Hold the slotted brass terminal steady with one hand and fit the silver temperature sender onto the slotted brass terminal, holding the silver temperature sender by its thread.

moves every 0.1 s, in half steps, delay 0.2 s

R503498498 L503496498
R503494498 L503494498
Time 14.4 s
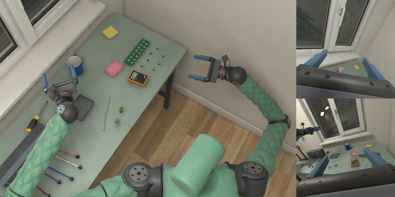C563 R557814457405507529529507595110e693901419 L409781428469507595594490532110e375814268

R502488499e497492502 L502488496e496492508
R502478499e496484501 L500478497e498482507
R503470498e497474500 L500468497e498470507
R502462496e497468500 L503460498e496464508
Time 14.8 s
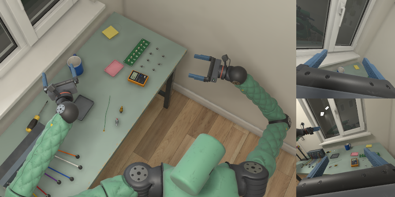C563 R557812457405507529529507595110e693899419 L409779428469507595594490532110e375813268

R502454496e497460502 L503454498e496458511
R502446499e497452505 L503444498e496454511
R502446499e497452505 L503444498e496456511
R503448498e495454504 L503448498e496456511
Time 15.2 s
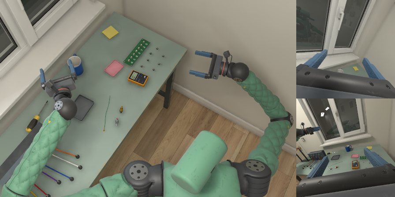C563 R557801457405507529529506595110e693890420 L409768428468507595594490532110e375804268

R503454498e497458500 L503454498e496456508
R503452498e498458501 L503452498e496456508
R503454498e498460501 L503454498e496458508
R502460499e497464500 L503458498e496460508
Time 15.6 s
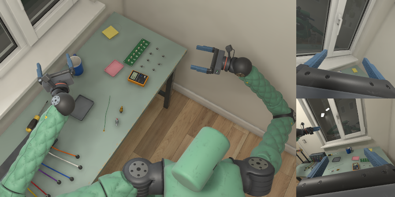C563 R558792457405507529529507595110e692880420 L409759428468507595594490532110e375794268

R500458497e496462501 L503456498e496458508
R502456496e497460500 L502456496e496458508
R503452498e497458500 L502452496e496456508
R503452498e498456501 L502450496e496454508
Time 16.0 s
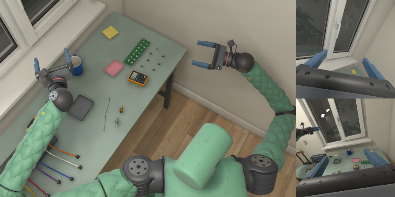C563 R557784457405507529529507595110e692872420 L409751428468507595594490532110e375786268

R503454498e497458502 L503452498e496456511
R503458498e497462500 L503458498e496460511
R502456499e497460500 L502456499e495458509
R500450497e497456502 L502450499e497454510
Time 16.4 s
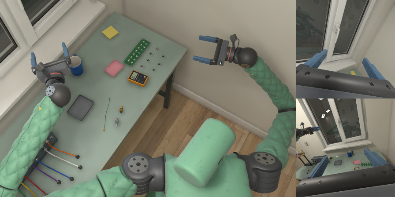C563 R558775457405507529529507595110e692863420 L409741428468507595594490532110e375777268

R502452496e497458502 L502450496e496456508
R503456498e497462500 L503454495e496458508
R503454498e497458500 L503452498e496456511
R503450498e497456502 L503450498e496454511
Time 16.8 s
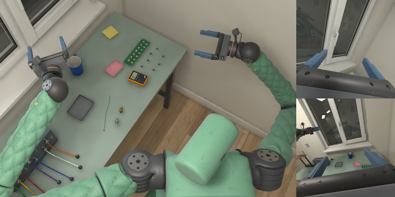C563 R557765457405507529529507595110e692853420 L409732428469507595594490532110e375767268

R503454498e497460502 L503454498e496458511
R503456498e497462502 L503456498e496460511
R503458498e497462500 L503458498e495460509
R503458498e497462500 L502456496e496458508
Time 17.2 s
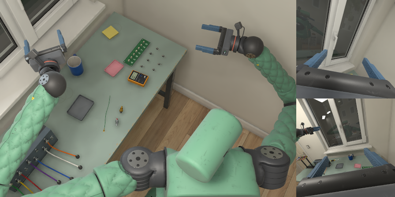C563 R557755457405507529529507595110e692844420 L409722428468507595594490532110e375758268

R502458496e497462500 L502456496e496458508
R502462496e498464497 L503460498e496460508
R503472498e498472494 L503472498e496468508
R503482498e498484497 L503480498e496480508
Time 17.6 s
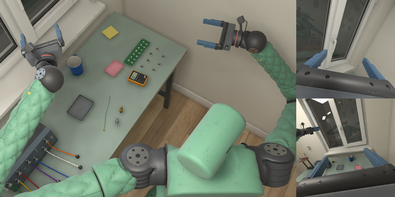C563 R557748457405507529529507595110e693836419 L409715428469507595594490532110e375749268

R503490498e497494500
hold
hold
hold
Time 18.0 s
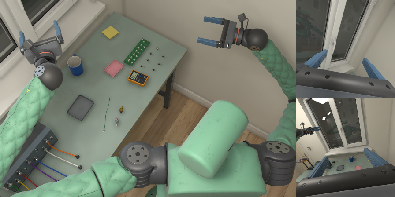C563 R557746457405507529529507595110e693833419 L409713429469507595594490532110e376746267

hold
R484496482496500498460 L506512495500504503460
R463498468491500495460 L509532495500510503460
R438504450484502490460 L509554495498516504460e511512471
R419514439478504484460 L513570497498524507460e516514465
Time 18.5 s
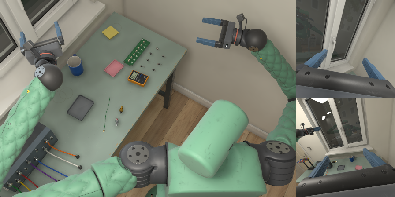C563 R554746454405510529530509595082e690832422 L410716428471507596595491529107e377747264

R412524437471504482460 L515574496497528510460e519510462
R413534441470506481500 L516574498497530510460e518500465
R416544444468506479500 L519570498499532511500e518492471
R421550448468508479500 L519566495499532511500e518482478
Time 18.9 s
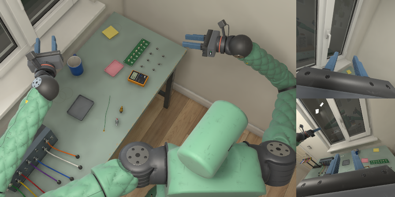C563 R535751442408527528535523591030e675824436 L412732429489508599599497511026e382749255

R422558449468510479500 L519562495499532511500e516470482
R422562452470510478500 L516562495499532511500e515456493
R424568455470512478500 L515558496500532510500
R427572458471512479500 L515556496500532510500
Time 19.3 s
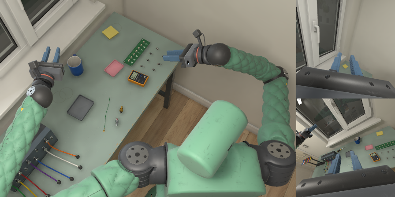C563 R516766430417550525547538580030e655819446 L415748428515508599599506485026e386744250

R429574461474514480500 L516552495501530512500
R432576462474514480500 L516552495503530510500
R433578463476514479500 L515548493505530509500
R434580468477516480500 L512548493503530508500e486468541
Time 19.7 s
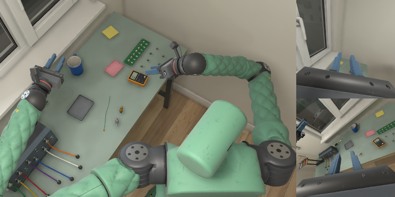C563 R502781423427564522559544568030e635820450 L418759428533509594593513466026e387734252

R434582468480516480500 L514546492503528508500e485474545
R437584468480516480500 L513546495503528508500
R439582471480516480500 L513542495505526509500
R439586471480516480500 L512544493506528508500
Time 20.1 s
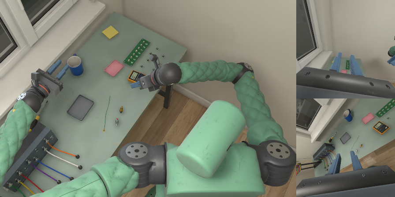C563 R488798417440577519572544553030e617824449 L420769427551508586583519448026e385729259

R442586472482518481500 L514546492506528508500
R442586472482518481500 L514548492506528508500
R441588470483520478500e430506489 L514550492508530507500
R442588472483520478500e434484496 L512552493508530507500
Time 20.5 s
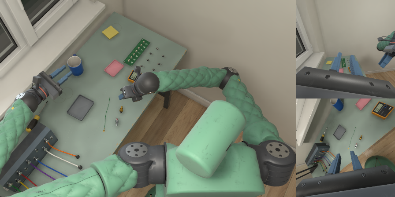C563 R474817411454588514584538537030e601830445 L422780426567508574570526434026e380731267

R446586474484520477500e440468504 L512554493509530505500
R450590475484522477500e436474499 L514556492509532505500
R450592475486524475500e429490487 L514560489509532505500
R453590476486524475500e429484487 L514566489509532505500
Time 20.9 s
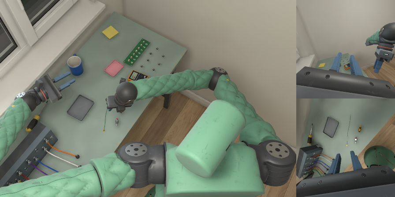C563 R461840405474596508596524517030e588825445 L424794425583507555550535421026e374736277

R456594473486524475500e427492481 L514572489511534504500
R461592480490522477500 L513576490512534503500
R468594482491520479500 L513584490512532503500
R475590484494518482500 L514586489511530501500
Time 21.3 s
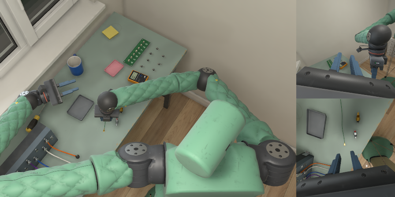C563 R452858401491600503600509501030e575825441 L426808423593506537532542415026e368745291

R484574490497510490500 L513576490508524501500
R492552493 L509558493504514502500
R499528496 L506534495501506502500
R502514496 L505516496
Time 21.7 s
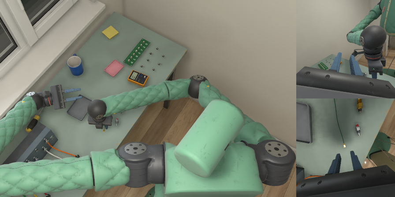C563 R448874399500600500600500493030e569831436 L428824422598504522517547413026e364754303

L503504498
hold
hold
hold
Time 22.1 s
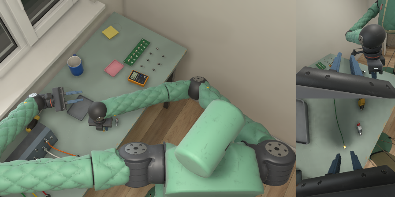C563 R448876399500600500600500493030e569832435 L428827422598505521516547413026e364755304

hold
hold
R503496498 L505494496
R505494496 L505492496
hold
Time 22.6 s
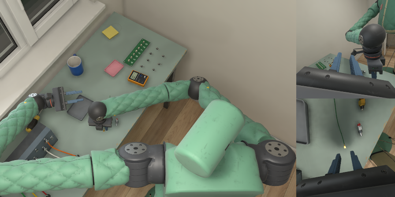C563 R448876399500600500600500493030e569832435 L428827422598505521516547413026e364755304

hold
hold
R499516498500502500490
R499536498500504500500
R502548499500504500500
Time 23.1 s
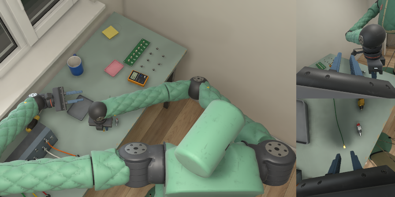C563 R448877399500600500600500492030e569832435 L428826422598505521516547413026e364755304

R502544499
R502534499500502500500
R502522499
R502512499 L502496496
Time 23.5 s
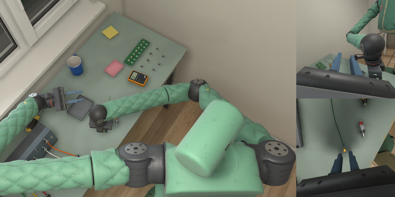C563 R448886399500600500600500491020e570836433 L428826422598505521516547413026e364755304

R503506498
R503502498
hold
hold
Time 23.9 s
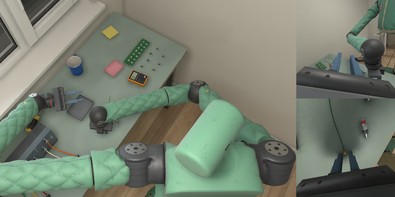C563 R448889399500600500599500490020e570837433 L428826421598505521516547413026e364755304

R502500499500500500480
hold
hold
hold
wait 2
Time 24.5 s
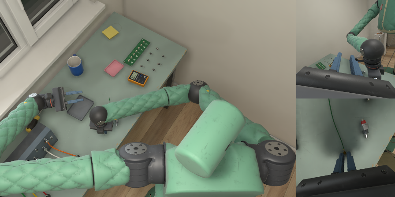C563 R448889399500600500599500490007e570837432 L428826421598505521516547413026e364755304

R502488496 L504496499
R502466496 L508496497
R503436498 L513496495
R506408501 L518496494
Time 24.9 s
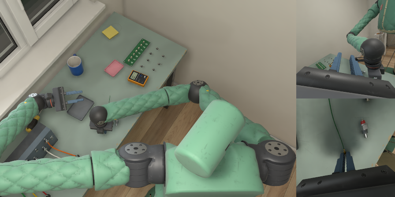C563 R448886399500600500599500490006e570836433 L429826421598505521516547413026e364755304

R510394500 L521496494
R514390502e491440527 L523496494
R517392502502506509500e506430536 L525498493
R519388505503516520500e527446535 L528498493
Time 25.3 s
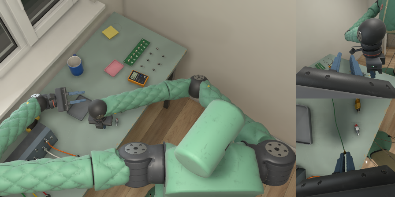C563 R450866399500600500599500490006e569827438 L433826421598505521516547413026e364754304

R527398505502524532500 L528498493
R532402508502530542500e567520514 L529496492
R535416508500534548500e576556499 L529496492
R537434509498534550500e580570488 L528496493
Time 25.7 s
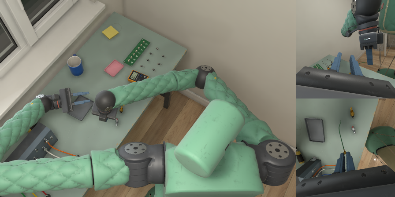C563 R454844401479598504594522474006e580822444 L438826420598505521516547413026e364754304

R541450511497532551500 L525498493
R544460511495532552500 L522498493
R547468511491530553500 L525500493
R547474511488528553500 L525498493
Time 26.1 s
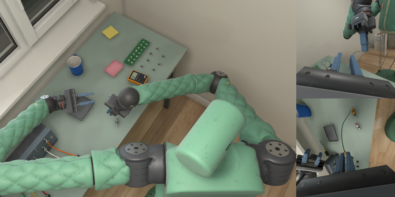C563 R463833404447584510572551453006e599836441 L443826419598505521516547413026e364755304

R544480511485526552500 L522498493
R540482512484524554500e591608418 L522498493501500502500
R534482511482520555500e582606407 L525498493
R527482512480518556500e569604397 L525496493
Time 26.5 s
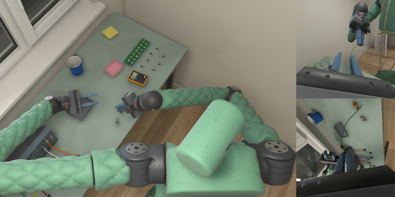C563 R472828407422560515539566436006e619857428 L448827418598505521516547413026e363755305

R521482514479518557500e556604383 L525498493
R513482513478514556500e537594379 L525498493
R501484514478510556500e519584381 L529498492
R488486514478506553500e494576385 L532498493
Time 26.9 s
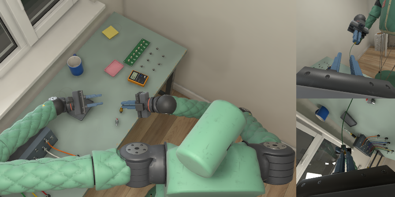C563 R476824410406529517505563422006e632878406 L453827417598505521516548414026e363756305

R474488515482504542500e460568391 L533498494
R461494515490502523500e433550418 L532498493
R460498511496502508500e431532447 L525498493
R474500505e447518468 L516498495
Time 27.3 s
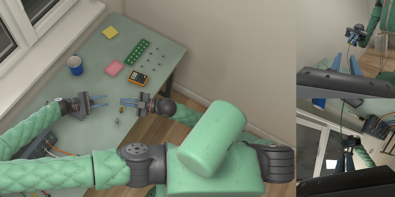C563 R471821413402504518486551415006e627891385 L460827416598505521516548413026e363757307

R488498501e470510481 L510496497
Re485504494
hold
R503498498
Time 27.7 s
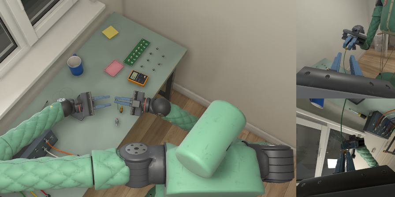C563 R467822414402503519486550415006e620894380 L462827416598505521516547413026e363757307

hold
hold
hold
L502500499
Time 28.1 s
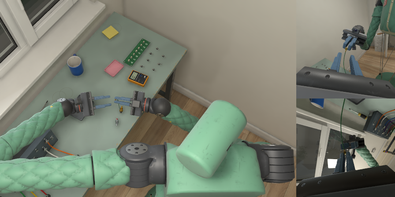C563 R467822414402503519486550415006e620894380 L461827415598505521516548413026e363757307

R503498498
hold
L502496496
R500498497
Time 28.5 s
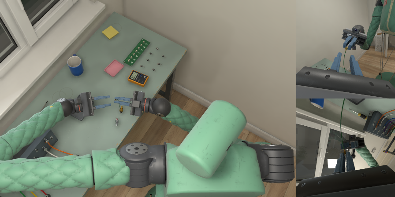C563 R467822414402503519486550415006e620894380 L461827416598505521516547413026e363757307

hold
hold
L516498500500500500494
L528498503500500500490
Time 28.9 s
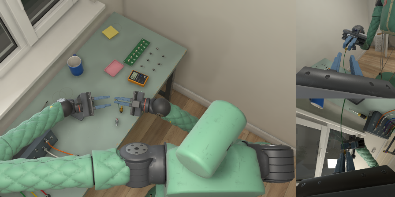C563 R467822414402503519486551415006e620894380 L461827415598505521516547413026e363757307

L532496505
L531496507499500498500
L522496503
L514498499
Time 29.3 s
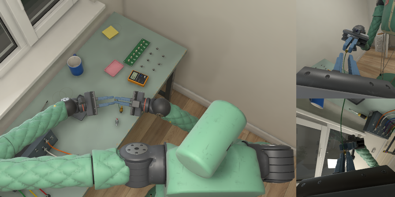C563 R467822414402503519486550415006e620894380 L467827417598505521516547413016e362760310

L509498498
hold
L503496498
L503496498503500500484
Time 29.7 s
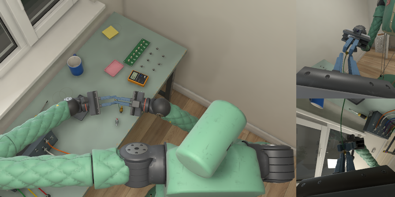C563 R467822414402503519486551415006e620894380 L469827417598504521516547413016e362761311

hold
L502498499500500500500
hold
hold
hold
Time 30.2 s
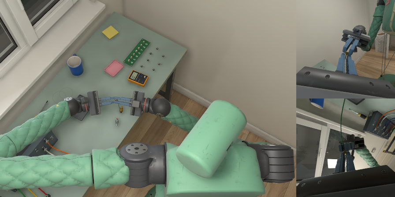C563 R467822414402503519486550415006e620894380 L469827417598504521516547413002e362761311

hold
hold
hold
hold
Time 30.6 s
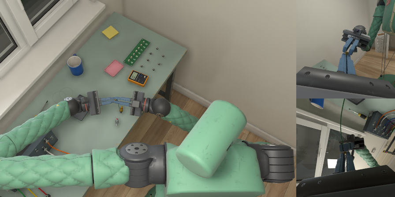C563 R467822414402503519486550415006e620894380 L469827417598504521516547413002e362761311

R503496498501500502510
hold
hold
hold
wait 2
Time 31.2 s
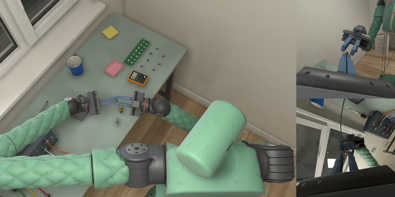C563 R467822414402503519485551415016e620894380 L469827417598504521516547413002e362761311

R513498495500500500517 L492496499
R534498491e514508482 L471496502
R549504487505500491500e528504491 L451496508
R552510485516502475500e535488526 L436496512
R543520487525502460500e530470561 L431496513
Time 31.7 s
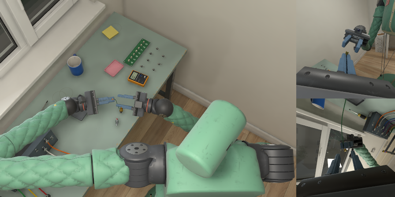C563 R472823413402505519487552416033e624895377 L463827418598504521516547413002e363759309

R527524489529500452500e513458584 L440498511
R511528491529498449500e495448598 L452498510
R502528493529494447500 L461498508
R495528494526490449500 L468496505
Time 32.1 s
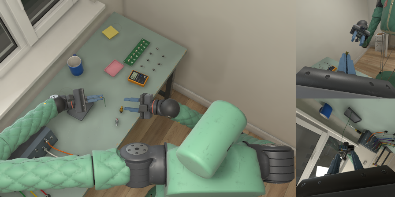C563 R478828411408531523506569428033e628887392 L450827421598504521516547413002e363758308

R489528493525488447500e457428605 L470496503
R485530494523486449500e448422602 L474496503
R481530495522484447500e438418597 L477496503
R478534494519480447500e431420584 L481496502
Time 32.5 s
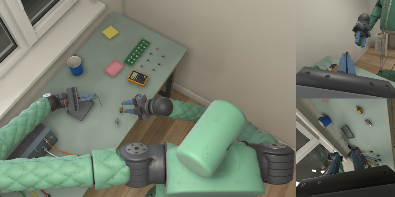C563 R476835410423559525538574444033e621873413 L443827422598504521516547413002e363757307

R478534494516478449500e430420573 L483496501
R478538494515476448500 L487498500
R481540495512476447500
R483544495509474450500 L502496499
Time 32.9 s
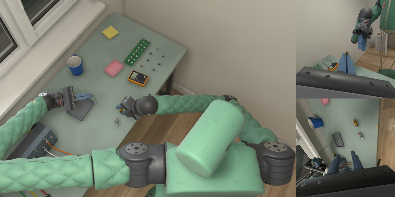C563 R471843409446581524572559463033e607857429 L438827423598504521516547413002e363757307

R485548494506472449500
R487554493503470449500e434422542
R488562494502468450500e436384558
R492572496500470454500e440372557
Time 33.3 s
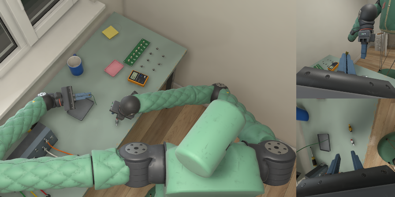C563 R467854408474594521594530482033e593843437 L438827423598504521516547413002e363757307

R496582498498476461500e445418528
R498578497496484472500e459478499
R499564496496492488500e479512489
R500542497e494518489
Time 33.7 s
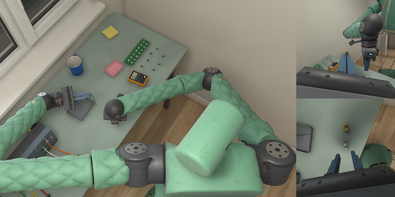C563 R465871408499598518600501500033e583825444 L438827423598504521516547413002e363757307

R503526498
R502510499
hold
hold
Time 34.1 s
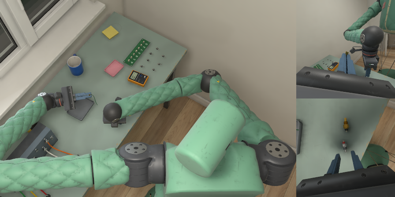C563 R465878408500599517600500501033e583828443 L438827423598504521516547413002e363756307

hold
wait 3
R503496498 L506496498
hold
L503496498
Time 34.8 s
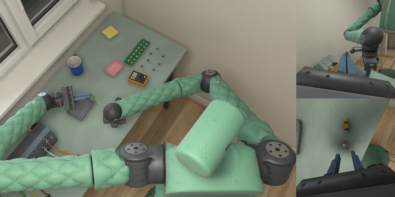C563 R465878408500599517600500501033e584828442 L438827423598504521516547413002e363756307

hold
hold
R501508502500500500490
R501520504
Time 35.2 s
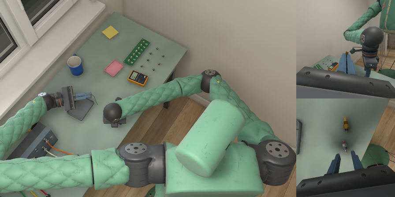C563 R465878408500599517600500501033e584828443 L439827423598504521516547413002e363756307

R502528506
R502526503
R502524503
R501522502
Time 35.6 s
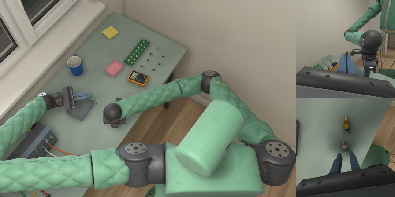C563 R465884409500599517600500501023e584830442 L439827423598504521516547413002e363756307

R501518502
R503510500
R502504499
hold
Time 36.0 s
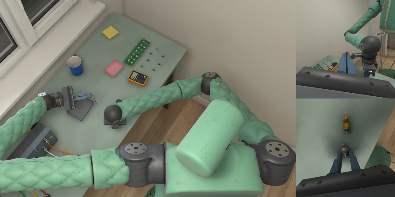C563 R465888410500599517600500501023e585831441 L439827423598504521516547413002e363756307

hold
R502496499502500499476
hold
hold
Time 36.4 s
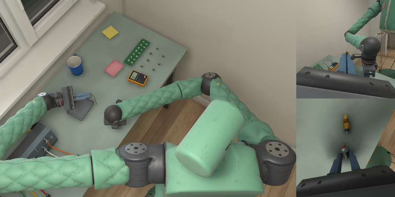C563 R465888410500599517600500501023e584832441 L439827423598504521516547413002e363756307

hold
hold
hold
R503474498 L509496495
R503446498 L518496494
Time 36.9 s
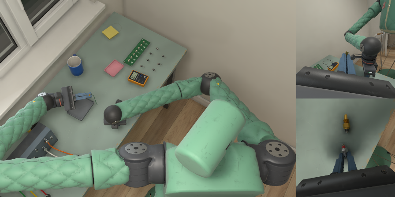C563 R465888410500598518600500501012e584831441 L439827423598504521516547413002e363756307

R506414498498498501500 L529496492
R508396497496496501500 L537498492
R509382495490486503500 L541498491
R511384491482476504500 L541496488
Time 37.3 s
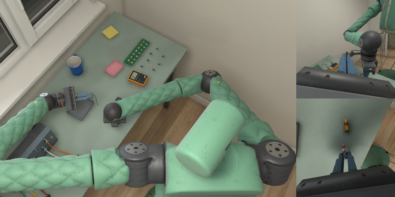C563 R465876410499599517600500502012e585825444 L443827422598504521516547413002e363757307

R517386489475468507500 L544496488
R520390487470460511500 L543498489
R526396487468454515500 L543498489
R529404485466452519500 L540496489
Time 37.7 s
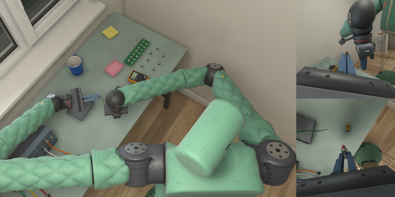C563 R468852409494600502598506520012e590819448 L451827421598504521517547413002e363757308

R532416485466452522500e539524498 L538496490
R536424484467452526500e539536492 L535498490
R537434486468454527500e539542488 L533498490
R535442486471454531500e532548483 L529496492
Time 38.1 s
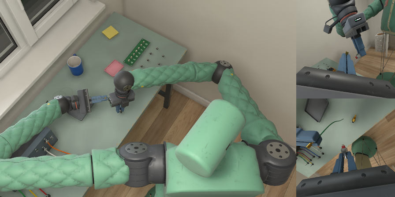C563 R474833406484595475583527549012e600822449 L459827419598504521516547413002e363758309

R530450489472456535500 L529496492
R522458493471458538500 L528498493
R514464499472460539500 L525498493
R505472503474462541500 L522498493
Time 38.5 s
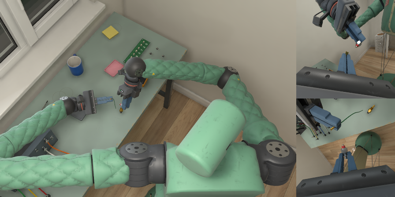C563 R481821404476582449554555563012e607832445 L465827418598504521516547413002e362759310

R490488513478470537500 L513496495
R476504521483478531500 L508496497
R470514523491488517500
R473520521
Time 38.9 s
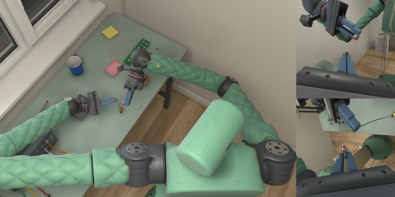C563 R480817406471564429520577561012e606843438 L469827417598504521516547413002e362760311

R484512512
hold
hold
hold
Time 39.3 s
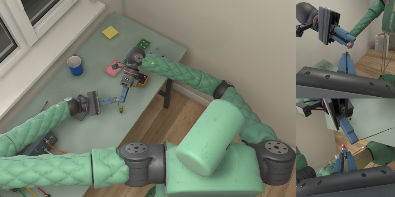C563 R475821410470560426514580559012e603844437 L469827417598504521516547413002e362760311

hold
hold
R500498497 L500498497
L499498498
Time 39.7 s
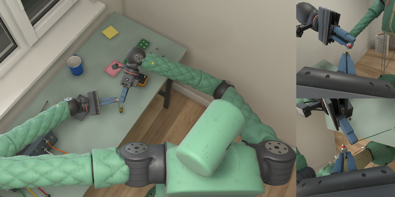C563 R475821410470560426514579559012e603844437 L469827417598504521516547413002e362760311

hold
hold
hold
hold
hold
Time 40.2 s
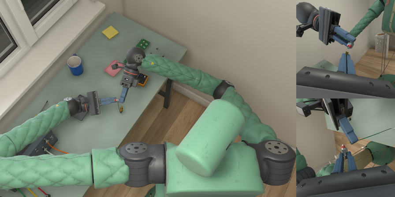C563 R475821410470560426514579559012e603844437 L469827417598504521516547413002e362760311

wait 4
R500504500
R500508503500500503500
R501506502 L503498498
Re491506495
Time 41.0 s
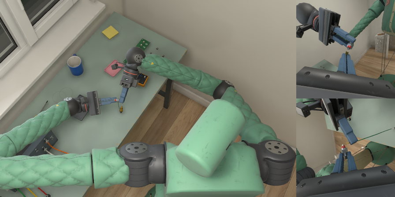C563 R475822411470560426514580559012e603845437 L469827417598504521516547413002e362760311

R503498498
hold
hold
hold
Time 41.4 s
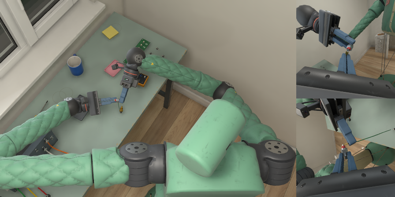C563 R475822411470560426513580559012e603846436 L469827417598504521516547413002e362760311

R504498499502500499500
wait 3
R502498499
R500500500
R500502500
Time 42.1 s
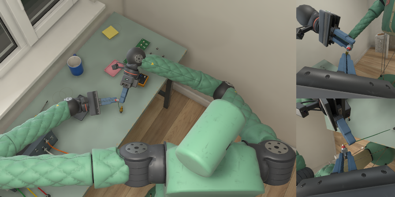C563 R475823411470561426514579559012e603846437 L469827417598504521516547413002e362760311

R503504500
hold
R503502500
R503502500
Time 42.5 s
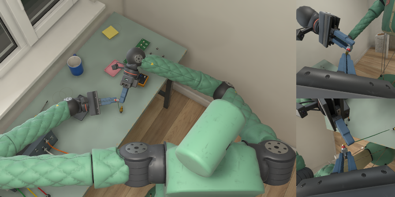C563 R475824412470561426514579559012e604846436 L469827417598504521516547413002e362760311

R504504502
hold
hold
hold
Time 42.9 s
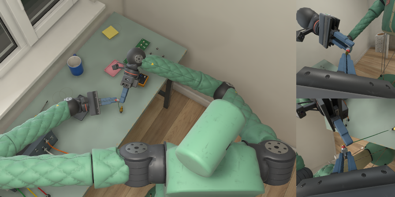C563 R475824412470560426513579559012e604846436 L469827417598504521516547413002e362760311

R502496496
R502494496
R502494496
hold
R500496497498500501500
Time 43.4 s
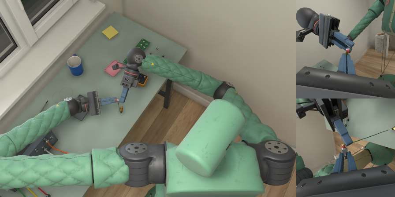C563 R475824412470561426514579560012e604846436 L469827417598504521516547413002e362760311

hold
L502498499498500501512
hold
hold
hold
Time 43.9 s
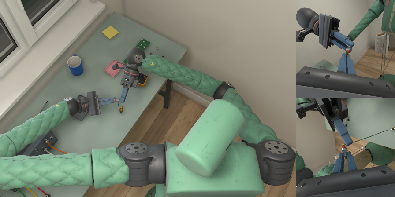C563 R475824412470560426514580559012e604846436 L468827417598504521516547413002e362760311

R506496498 L500496497501500502526
R516490498 L479496496
R526486500503500500500 L455496497
R524488511510500500500 L422496505500498500500
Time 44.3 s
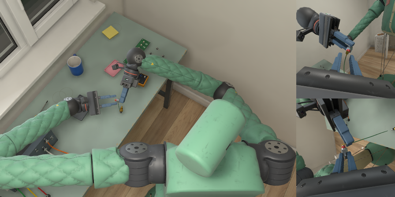C563 R476824412470560426514580559012e605846436 L467827417598505521516547413040e362759310

R515494526519500498500 L401496514
R496506546530500497500 L389498521
R477518561539498498500 L390500525498500501500
R460532575546496497500e466438532 L398500529
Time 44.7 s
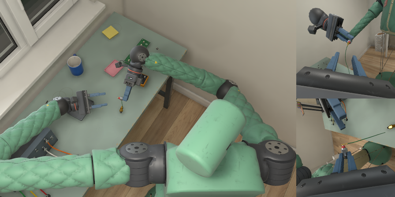C563 R479823416470567432514574566012e607840441 L450827419598505521517547413040e363755306

R450542582552498495500e457436529 L414498527
R446556570556496494500 L448496515
R447570549559494492500 L481496505
R459584512557494491500
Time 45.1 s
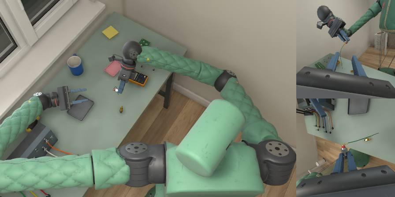C563 R469831432474587458514547587012e600827447 L429828424598506521516546413040e363755306

R471590479552496492500
R481592454541496494500
R489586437528496493500e468522485
R492584425515498496500
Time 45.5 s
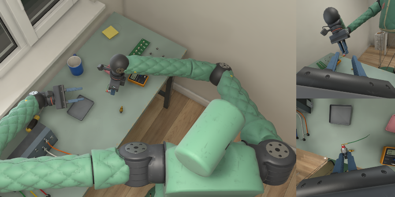C563 R461850433481598493512509599012e594821448 L428827425598505521516546413040e363755306

R494582421507500499500
R495582420 L502496499
R495578422
R496572430
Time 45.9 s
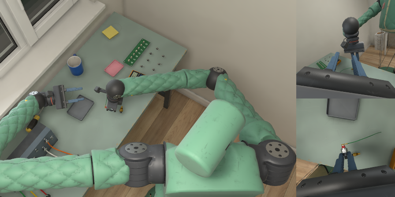C563 R459868418483599503511499599012e590830443 L428828425598505521517546413040e363756306

R496566437
R498552448
R499536463
R500522480
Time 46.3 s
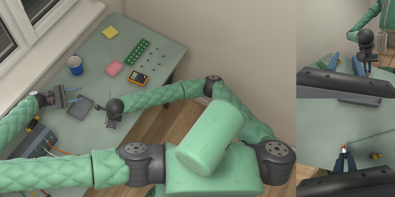C563 R458884404483598503511499599012e588838438 L428827425598505521517546413040e363756307

R502510493
hold
hold
hold
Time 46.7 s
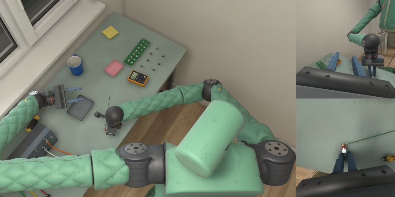C563 R457888401483598503511499599012e587840437 L428827425598505521517546413040e363756307

hold
hold
L503496498
hold
hold
hold
R502498499500500500512
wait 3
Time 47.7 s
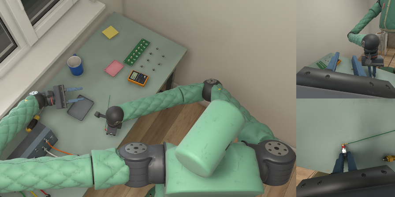C563 R457888401483599503511499599013e587840437 L428827425598505521517546413040e363756307

hold
hold
R503486498e493504495
R508466497
R512442496502500503516
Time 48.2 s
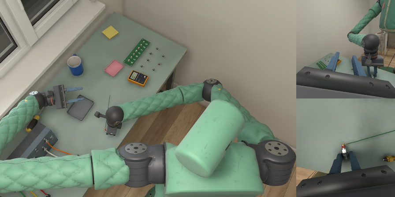C563 R457888401483599503511499599024e587841437 L428827425598505521517546413040e363756307

R518418494506500508500
R521406491510502513500
R521412488513502513500 L503496498501500502500
R517428489510502510500
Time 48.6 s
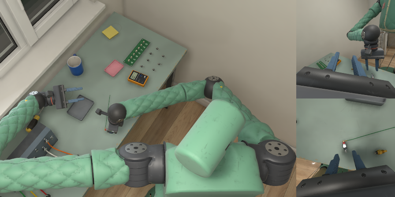C563 R461873400478597507512496599040e590836440 L428827425598505521517546413040e363755307

R513444490506500508500
R509466493504500505500
R505482496
hold
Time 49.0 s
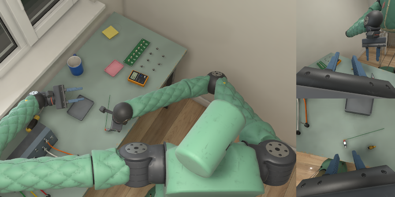C563 R463861398472595512513491599040e592831443 L428827425597506521516547413040e363755307

R502498499
hold
R503498498
hold
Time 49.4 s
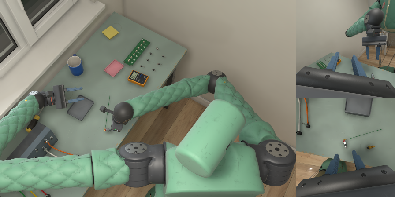C563 R463861398472595512513491599040e591831443 L429827425597506521516547413040e363755307

R503498498
hold
hold
hold
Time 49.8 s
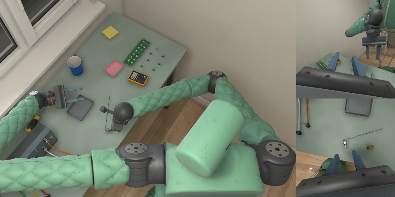C563 R463861398472595512513491599040e592831443 L429827425597506521516547413040e363755306

hold
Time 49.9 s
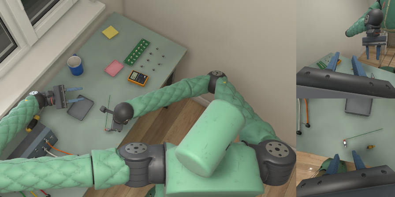C563 R463861398472595512513491599040e592831443 L428827425597506521516547413040e363755306

R503496498
done
